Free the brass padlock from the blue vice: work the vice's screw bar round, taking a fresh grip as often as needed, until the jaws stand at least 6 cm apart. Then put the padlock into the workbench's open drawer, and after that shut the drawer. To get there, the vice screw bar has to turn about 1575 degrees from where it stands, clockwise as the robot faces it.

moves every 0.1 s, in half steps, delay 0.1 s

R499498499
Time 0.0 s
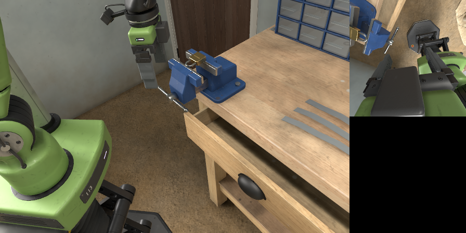C544 R475595379500600500482500402094e423509350

R501500504500496497500
R507502513502490493493
R515506524503484489500
R523510536503476483488
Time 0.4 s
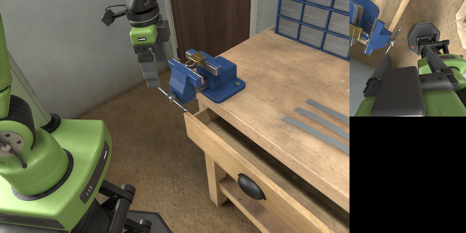C544 R476596381503600501487501401091e424509350

R526512542505472479500
R526512544505470479495
R526510544505470479500
R529510545506470478495
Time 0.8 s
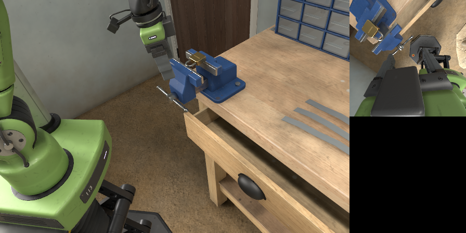C544 R482599391517598505509504400077e425511354

R527510546506470478500
R526512544505470479495
R524512546505470479500
R527510546506470478495
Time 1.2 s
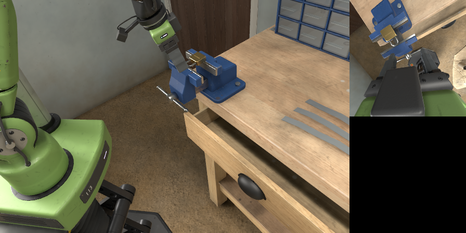C544 R489602401530595514531504405067e427512357

R526510544506470480500
R524510543506472480500
R519508537505476482500
R512504527505484487500
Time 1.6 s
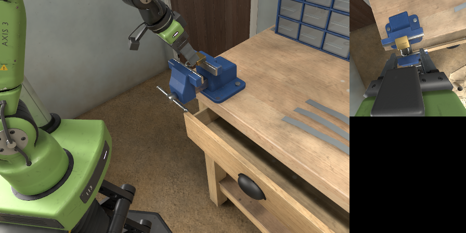C544 R495605411539589525551501414062e431515361

R505500514502490493500
R503498503500496497497
hold
R497498497501500499497
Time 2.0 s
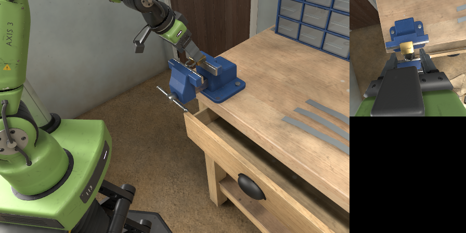C544 R497605414541587528557500418062e432516363

hold
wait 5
R497496497
R496494496
hold
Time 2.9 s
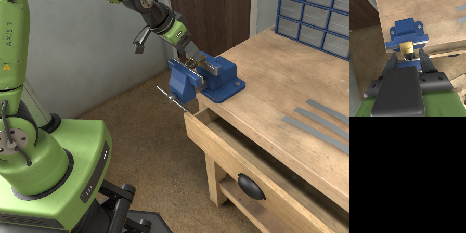C544 R496605414541586528557500418059e432516362

hold
hold
R501508501
R506518506500500500497
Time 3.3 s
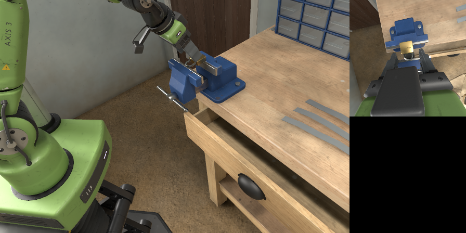C544 R496605414541586528557500418059e432516362

R507524507
R507524507
R506522506
R504518504
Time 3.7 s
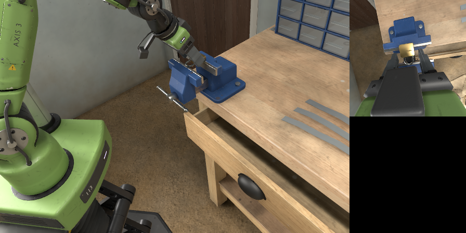C544 R498611415541587528557500418056e435518365

R501510501
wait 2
R497496497500500500460
R499496499500500500460
R499496499500500500460
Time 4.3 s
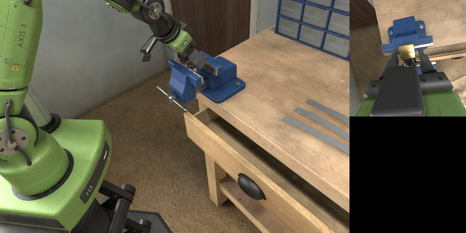C544 R499613416541587528557500418056e437520366

hold
R497498497500500500460
R497498497500500500490
R499498499500500500490
R504496502497500506490
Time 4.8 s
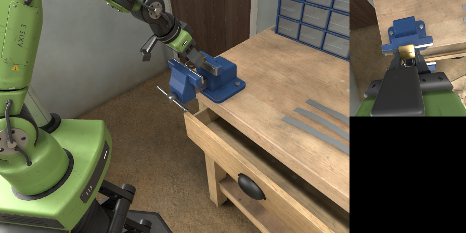C544 R499613416541587528557500418039e437520366

R510494507494500508500
R515494510493500510500
R512496510494500508500
R507498504
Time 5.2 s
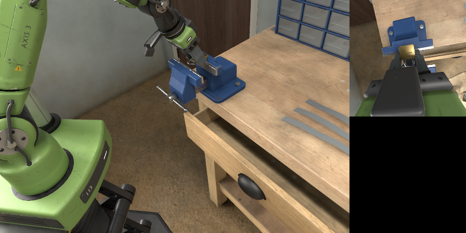C544 R501613417536590525557500418039e440522368

R501498501500500500515
R499498499500500500500
R499498499
hold
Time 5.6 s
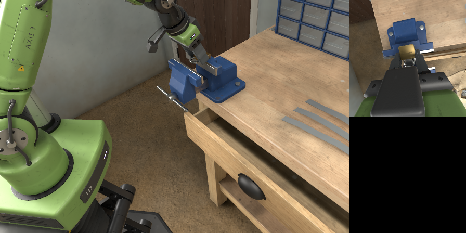C544 R502613418534591523557500418039e441523369

hold
hold
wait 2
R487478493501500499500
R475458485503500497490
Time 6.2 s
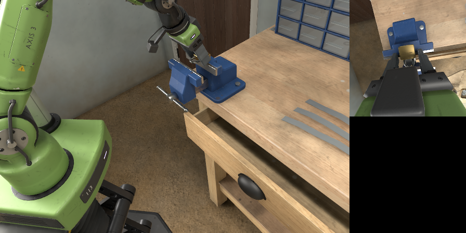C544 R502613418534591523557500418054e441523369

R454442478506500492500
R433438473507500487473
R414444474512500483500
R407452478516500479472
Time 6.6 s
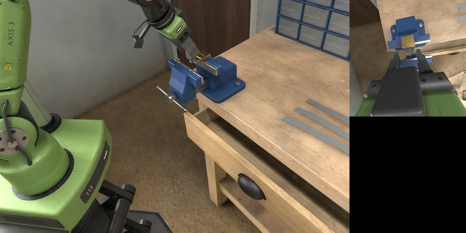C544 R493602414539588527557500418039e430515361

R406454477516500476500
R407456478515500478487
R420462480513500482500
R438470484510500485500
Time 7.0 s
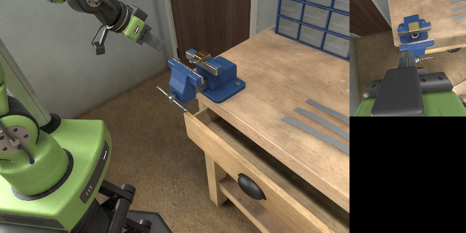C544 R474592410553576537557500418000e410506349

R468484492
R490494498501500499500
hold
hold
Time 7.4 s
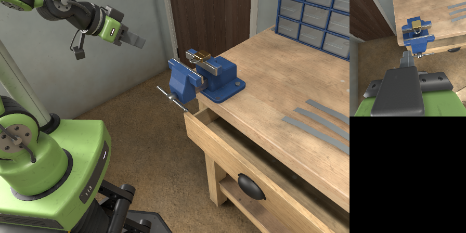C544 R465589408558571540557500418000e403505344

hold
R499502496
R497512497e500514500
R499522499e499528499
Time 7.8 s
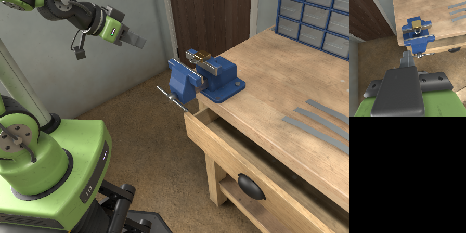C544 R465589408558571540557500418000e404505344

R499532499e499538499
R499536499e500540500
R499546499e504542504
R499548499e506544506
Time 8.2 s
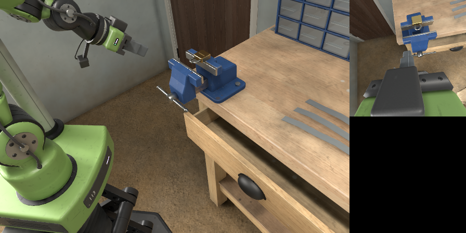C544 R465596408558571540557500418000e404512344

R500544497e504542504
R500538497e500540500
R499536499e499540499
R499538499e500542500
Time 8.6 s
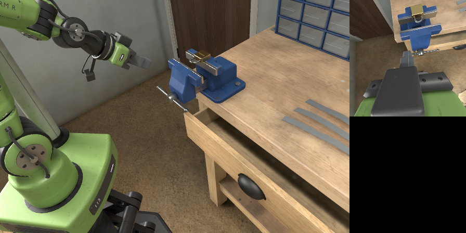C544 R466607408558571540557500418000e404521345

R499540499e500542500
R497538497e499542499
R497538497e500542500
R499538499e500540500
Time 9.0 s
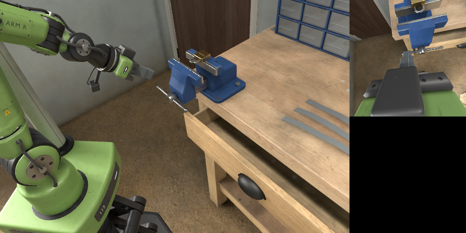C544 R465616408558571540557500418000e404530345

R500540497e501542501
R500538497e500542500
R499538499e500542500
R499540499e500542500
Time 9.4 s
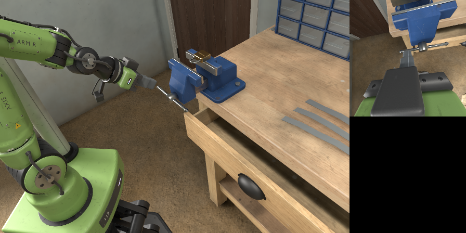C544 R465625408558571540557500418000e404539345

R499540499e500542500
R499538499e499542499
R499536499e499542499
R500540497e500542500
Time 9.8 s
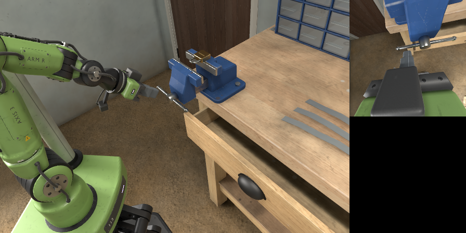C544 R465634408558571540557500418000e404549345

R500538497e500542500
R499538499e500542500
R499534499e497540497
R499526499e494540494
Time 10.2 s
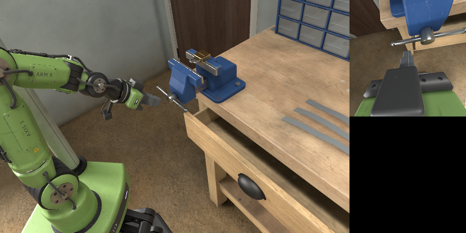C544 R465642408558571540557500418000e404558345

R499516499e494526494
Re499512499
hold
hold
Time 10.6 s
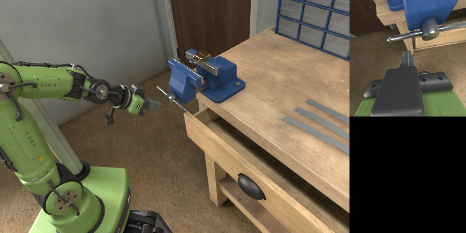C544 R465647408558571540557500418000e403563344

hold
hold
R511496509
R522494520
R523490525
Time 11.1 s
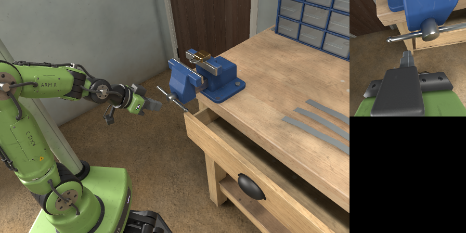C544 R466646409558571540557500418000e404563344

R518484522
R507474516
R500466511
R497458506
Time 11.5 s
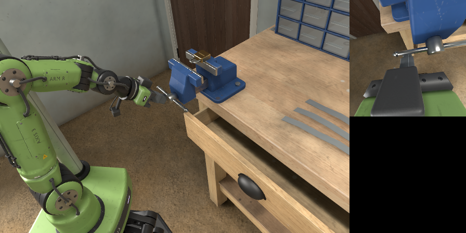C544 R470643413558571540557500418000e406564347

R500450500
R509434489
R518426475
R528426460
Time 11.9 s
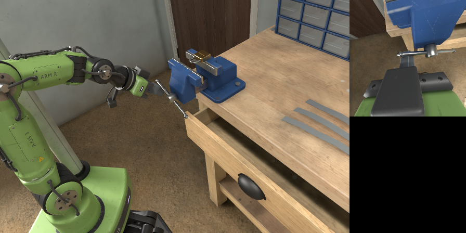C544 R470634413557572540557500418000e403563343

R537434449
R544452439
R548472432
R550496428
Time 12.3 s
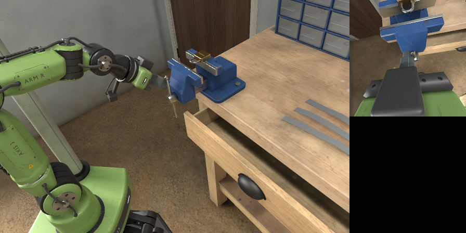C544 R476623404556572540558500418000e398563336

R551522426
R540552443
R528568462
R513566482
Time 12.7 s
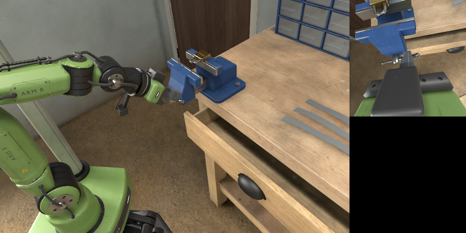C544 R484627391557571542558501419000e399563336

R506552494
R501532499
R503514497
hold
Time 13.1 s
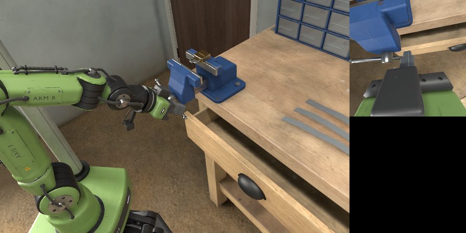C544 R485637390558571541557500418000e403563338

hold
R493520507
R484540518
R469556537
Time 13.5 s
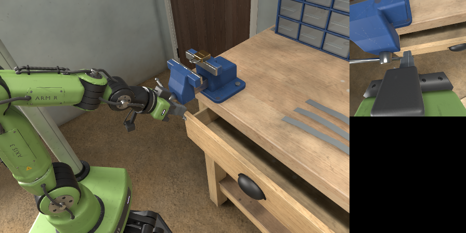C544 R485638390559570540557500418000e403563339

R461558554
R449546568
R443520576
R440484579
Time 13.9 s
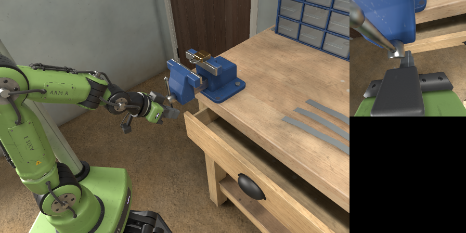C544 R479649400559570539556500417000e408564345

R446454574
R466426549
R488410520
R512404492
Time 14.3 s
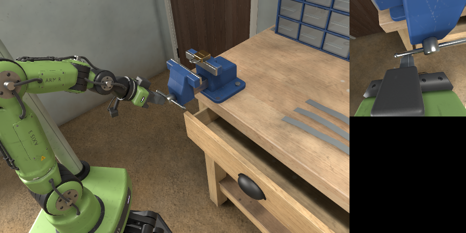C544 R469641411558572539556499417000e404563345

R526410470
R541422450e478500457
R550438436
R553470425
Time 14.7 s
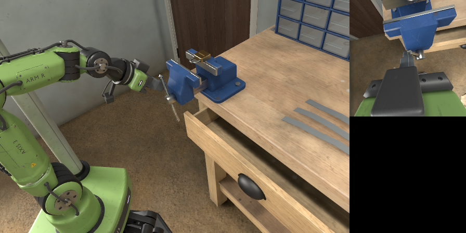C544 R473625406557572540557500418000e398563336

R556498419
R554532423
R539566446
R518584478
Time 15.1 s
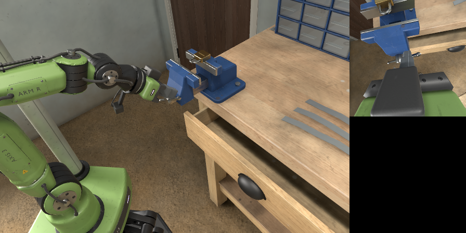C544 R482625392557571541558501418000e398563333

R498588504
R480586528
R465578547
R456560564
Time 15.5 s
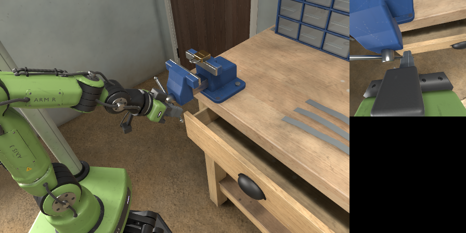C544 R482642392559570541557501418000e404563339

R449532574
R443498576
R443468579
R459436558
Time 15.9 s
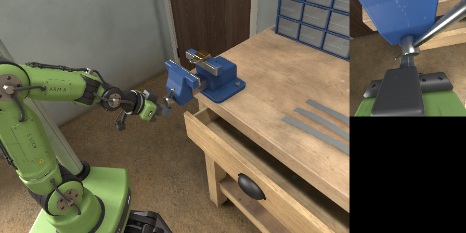C544 R473648404559571539556500417000e406564345

R478414532
R501406501
R520406478
R535416456
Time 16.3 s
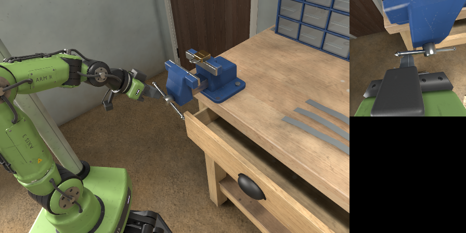C544 R468634410557572539556500417000e401563340

R547428442
R553458428
R554488421
R556522422
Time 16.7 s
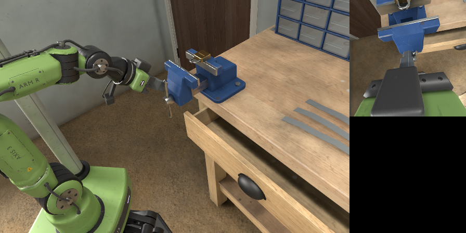C544 R475622400557572541558500419000e397563333

R545554435
R525578465
R506588492
R487586521
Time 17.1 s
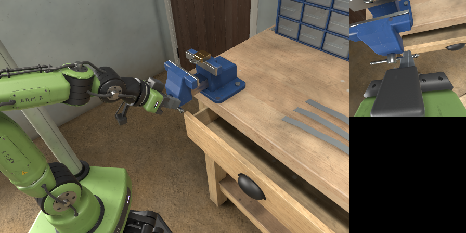C544 R483632389558571541557501418000e399563333

R471582539
R459566558
R452546571
R444510575
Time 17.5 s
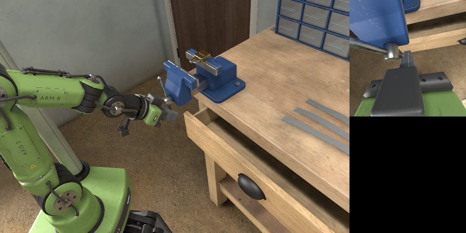C544 R478647396559570540556500417000e405563341

R440482579
R452448568
R471422545
R493408513
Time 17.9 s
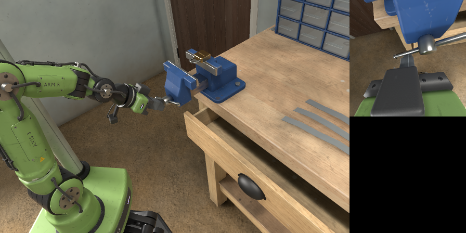C544 R468644408559571539556499417000e404563344

R513406488e480498450
R531412465
R542422449
R551446432
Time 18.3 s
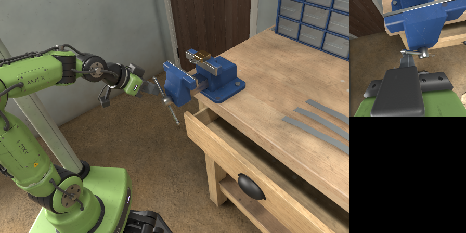C544 R469628406557572539557500418000e399563335

R554474421
R556504419
R554536423
R534570454
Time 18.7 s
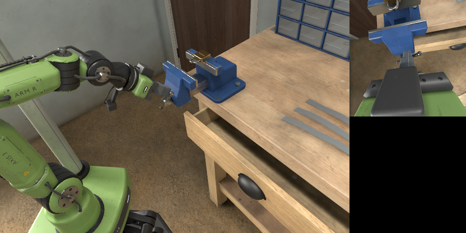C544 R478623393557571541558501419000e397564329

R515586481
R493588510
R478584532
R463574551
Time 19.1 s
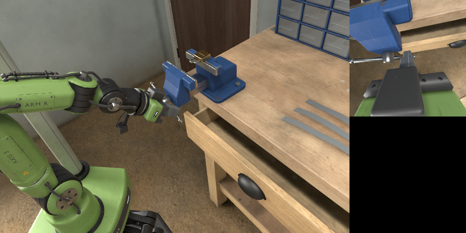C544 R481638389558570541557501418000e401563334

R455558565
R447524575
R442492578
R446460574
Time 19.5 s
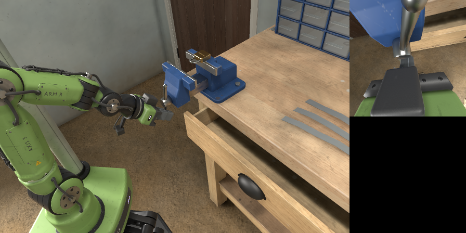C544 R473649400559570539555500417000e405563343

R463430554
R485410525
R504404499
R522408474
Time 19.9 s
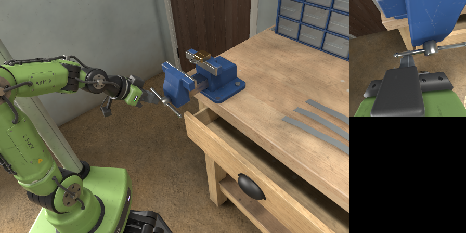C544 R465638409558572539556500417000e401563339

R535418456e486502447
R548438437e490504452
R551460426
R547482430
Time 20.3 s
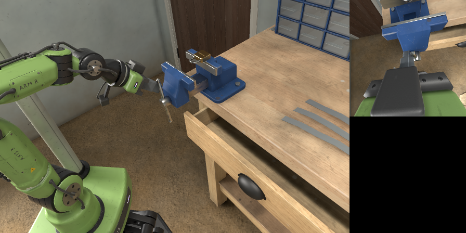C544 R471623401557572540557500418000e398563329

R545492437
R525504465
hold
hold
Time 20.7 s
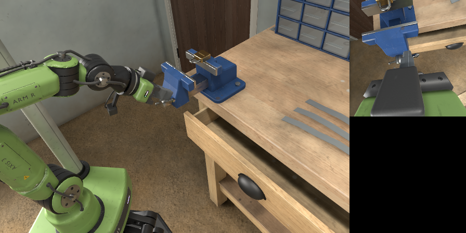C544 R478622390558571541557501418000e397564326

hold
R496478501500500497500
R491458503502500496515
R484434507504500496500
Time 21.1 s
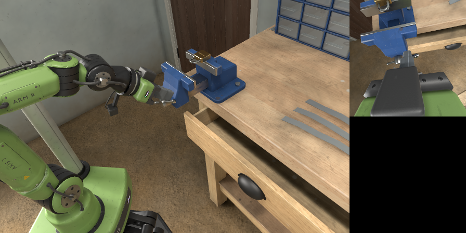C544 R479621390558571540557500418000e397564325

R487420515506500494538
R506428533506500492500
R530448549504500493540
R552474561503500494537
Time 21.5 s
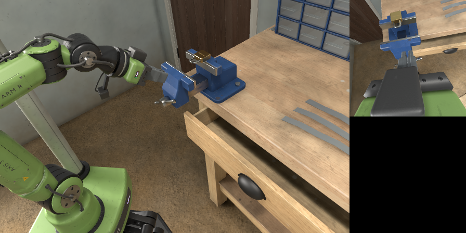C544 R477606394561566543557500418013e395564324

R565496565503500494534
R566506564503500494500
R558506558504500496509
R544504543504500496500
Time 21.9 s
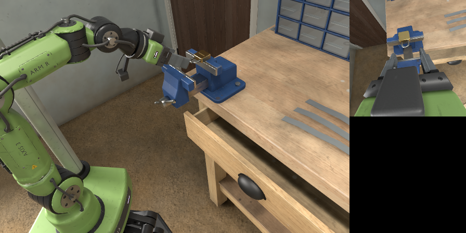C544 R490604408564564543557499418062e404563339

R530502529
R515500513
hold
R497498497501500499500
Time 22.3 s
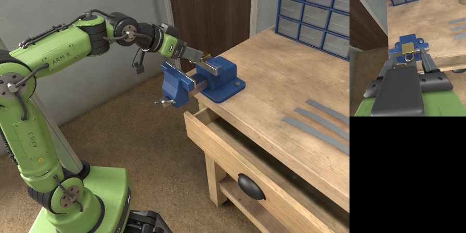C544 R498605415565562544557500418066e410564347

R497498497
hold
R500498500
R506506503
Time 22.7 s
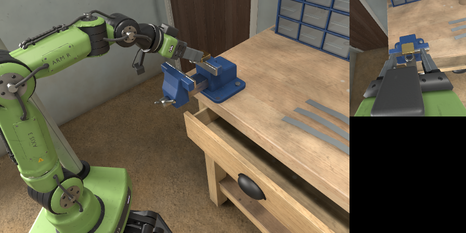C544 R497605415565562545557500418066e409564347

R511516506501500499500
R514524509
R514524509501500499500
R513522507
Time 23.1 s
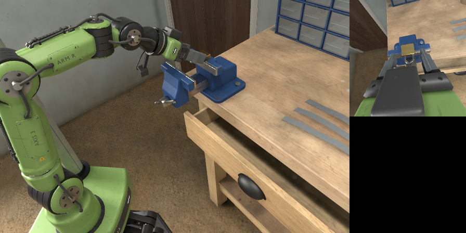C544 R500608417565561545557500418066e411565349

R510518507
R504510504
hold
hold
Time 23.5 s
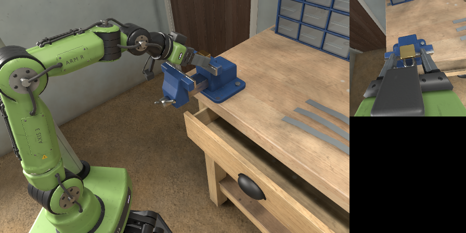C544 R502613418565561545557500418066e413566352

R497496497501500499460
R499496499501500499460
R499498499500500500460
R499498499500500500460
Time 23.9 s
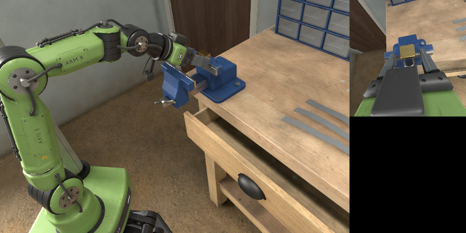C544 R502612418566560546557500418059e413565352

R499498499500500500460
R499496499500500500490
R497494497500500500490
R496478496497500503490
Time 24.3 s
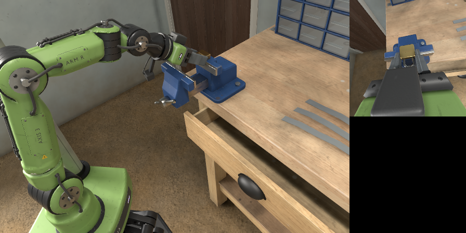C544 R502613418565560545557500418039e413566352

R493456490494500508500
R498438474490500515500
R505432456485500519500
R520454431484500521500
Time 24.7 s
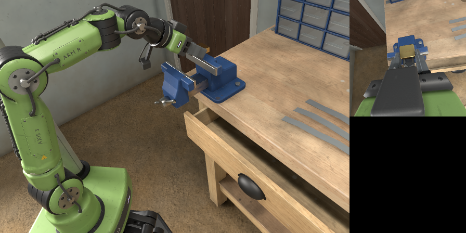C544 R502603415560568542557500418039e414565352

R535480412487500521500
R542496402487500521500
R543504401485500519500
R542512402485500519500
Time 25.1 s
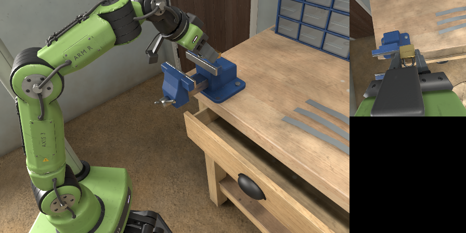C544 R509599396548581533557500418039e423567350

R540520403487500521500
R539540410488500520500
R532562423488500520500
R520582448488500517500
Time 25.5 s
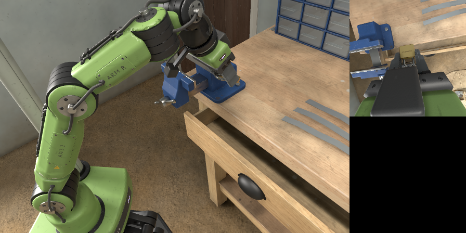C544 R518606377536590525557500418039e440574343

R511592471490500512500
R503598486493500510500
R499600493494500508500
R497596497494500508500
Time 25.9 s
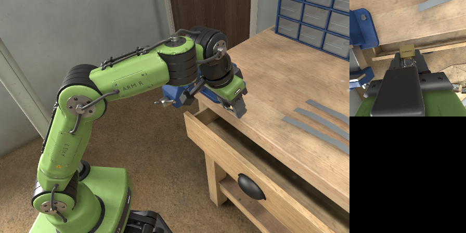C544 R520627371526595519557500418039e445577345

R496588498493500507500
R497566497496500504500e511514531
R497544497497500503500
R496520498
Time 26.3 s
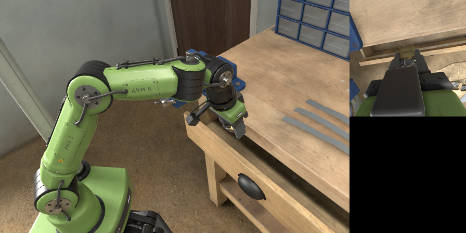C544 R520645371522596515557500418039e446579352

hold
hold
hold
R500510500
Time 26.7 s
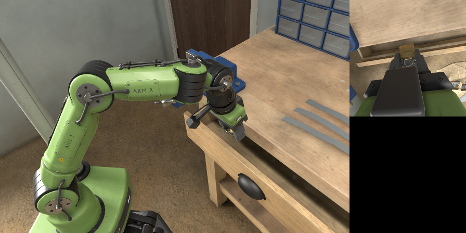C544 R520647371521597514557500418039e447580353

R500526500
R503538503
R506546503
R513552507
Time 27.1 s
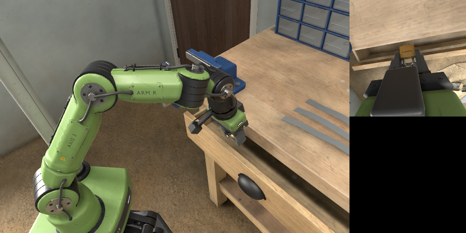C544 R521654372521597515557500418039e448581355

R518552513
R514546512
R507538504
R494522497
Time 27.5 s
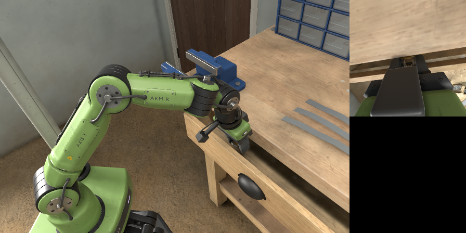C544 R524665374521597514557500418039e453586358

R486508491
R483500488
R482498487
R472498480
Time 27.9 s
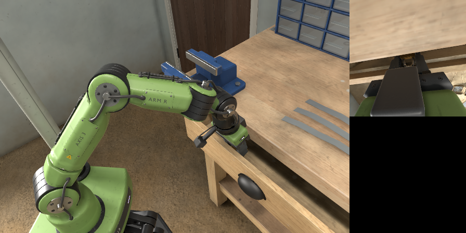C544 R523668373522596515557500418039e452586359

R458498471
R454498466
R457498469
R478498482
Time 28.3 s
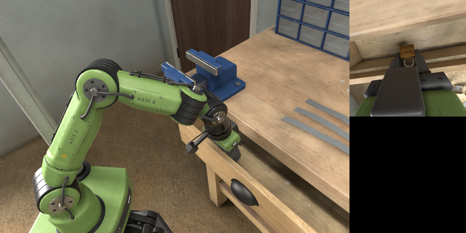C544 R516668369522596515557500418039e448582358

R497500497
R517502512
R528508520
R528522520
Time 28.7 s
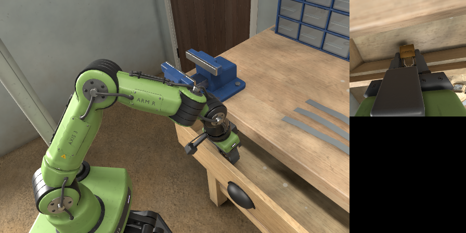C544 R517669369521597514557500418039e448582358

R521536513
R511536506
R503530503
R497522500
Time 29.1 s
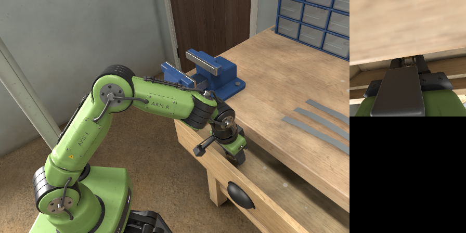C544 R521676372521597514557500418039e454588360

R497514500500500500517
R499504499
hold
hold
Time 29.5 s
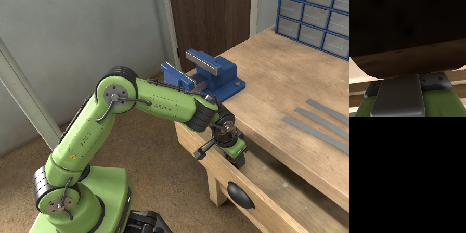C544 R521679372521597514557500418039e455589361

hold
hold
R497494500
R496476498
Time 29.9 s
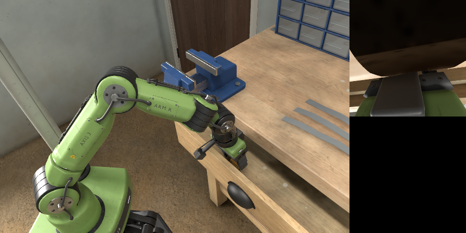C544 R521679372521597514557500418056e455589361

R494454497
R494426494
R492408494
R486402491
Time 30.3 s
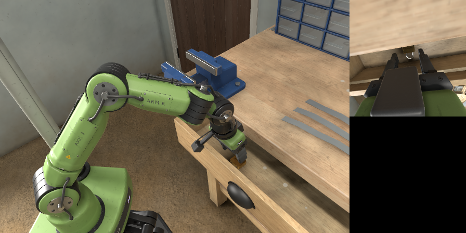C544 R521668372521597515557500418056e452585359

R482408487
R481430485
R483454488
R490476493
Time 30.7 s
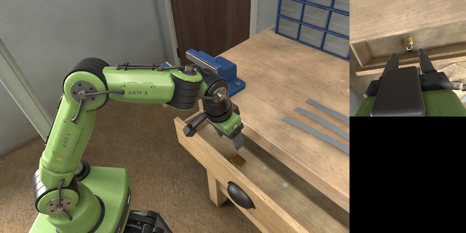C544 R517651369522597515557500418056e445578354

hold
hold
hold
R483498488504500496500
R465498478509500489500e455472499
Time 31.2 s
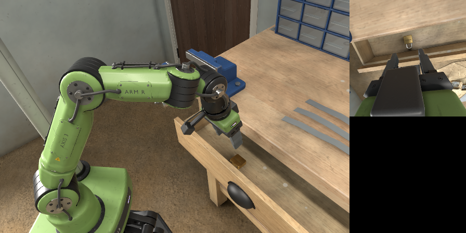C544 R516649369521597514557500418056e443577353

R444496465513500482500
R433500456515500478500
R432518452518500475500
R442540459518500475500
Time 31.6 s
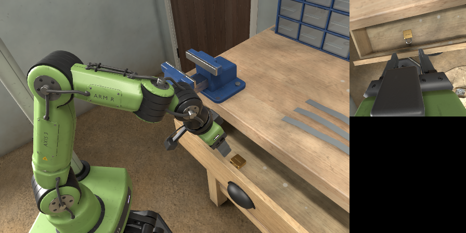C544 R506649362533592523557500418056e429569349

R467568477515502481500
R492582494510502485500
R511574509509500486500
R518552513510500488500
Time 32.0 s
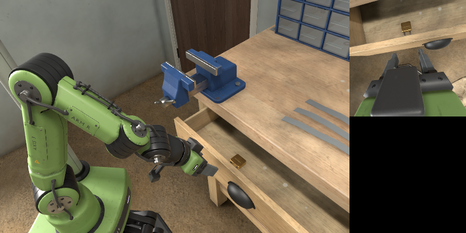C544 R499663357547582532557500418056e429569346

R518528513509500489500
R515510510506500492500
R514502509504500496500
R518498513506500494500
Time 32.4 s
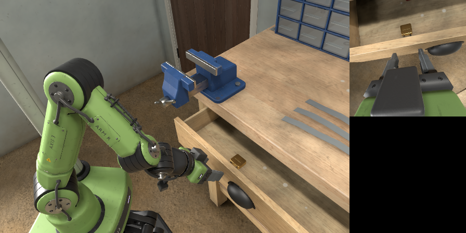C544 R503671360553577536557500418056e440574348

R533498523507500490500
R547498532509500486500
R561498544512500480500
R574498551515500478500
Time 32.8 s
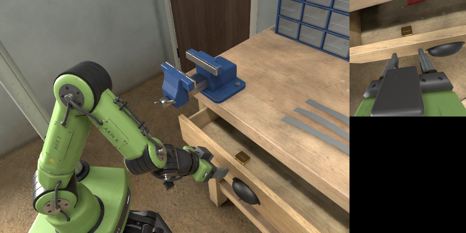C544 R508671364557572540557500418056e444577349

R579498557516500476500
R579498557516500476500e549550528
R577498554516500476500e546554528
R571498551516500479500
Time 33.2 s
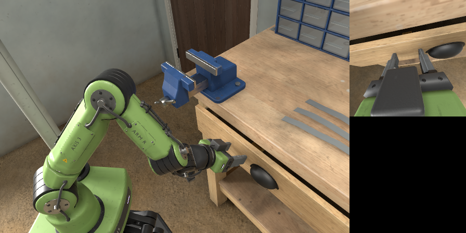C544 R524672374568556547557500418056e455586353

R556498541512500483500
R539496529509500489500
R525496518
R517496512
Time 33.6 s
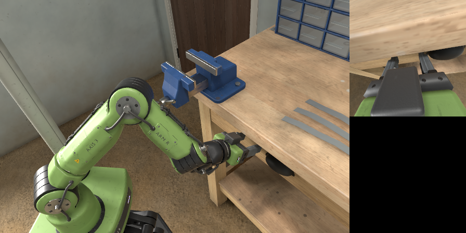C544 R537672383574543552557500418056e462595357

R510496507
R508496506
hold
hold
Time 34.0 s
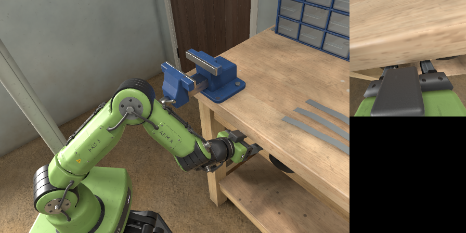C544 R539672385574543552557500418056e462596358

R492496494500500497538
R478494485
R457496469
R442494459
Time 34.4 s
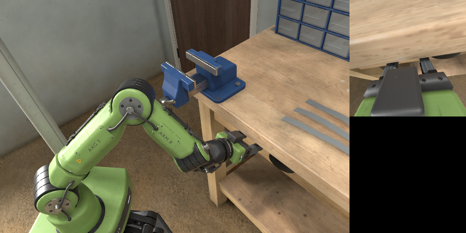C544 R537672384575542552557500418056e462596357

R439494456
R443494458
R455496468
R468496478
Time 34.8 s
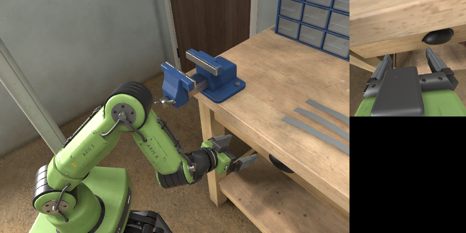C544 R525671375575542551557500418094e462592348

R482496490
hold
hold
hold
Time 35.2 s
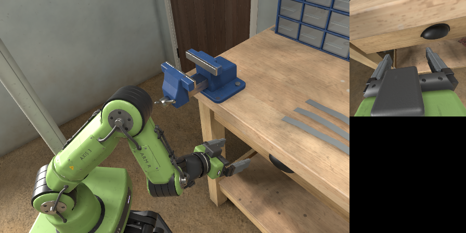C544 R521670373575542552557500418094e462592345

hold
hold
hold
hold
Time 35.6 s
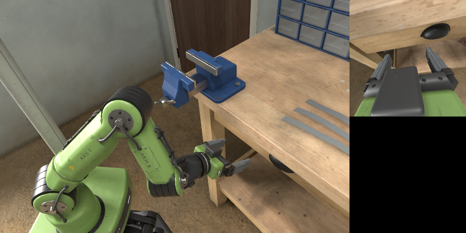C544 R521670373575542552557500418094e462592345

hold
hold
hold
hold
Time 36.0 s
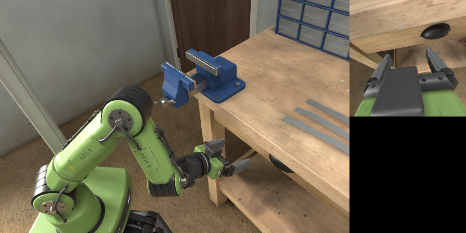C544 R521670373575542552557500418094e462592345

done
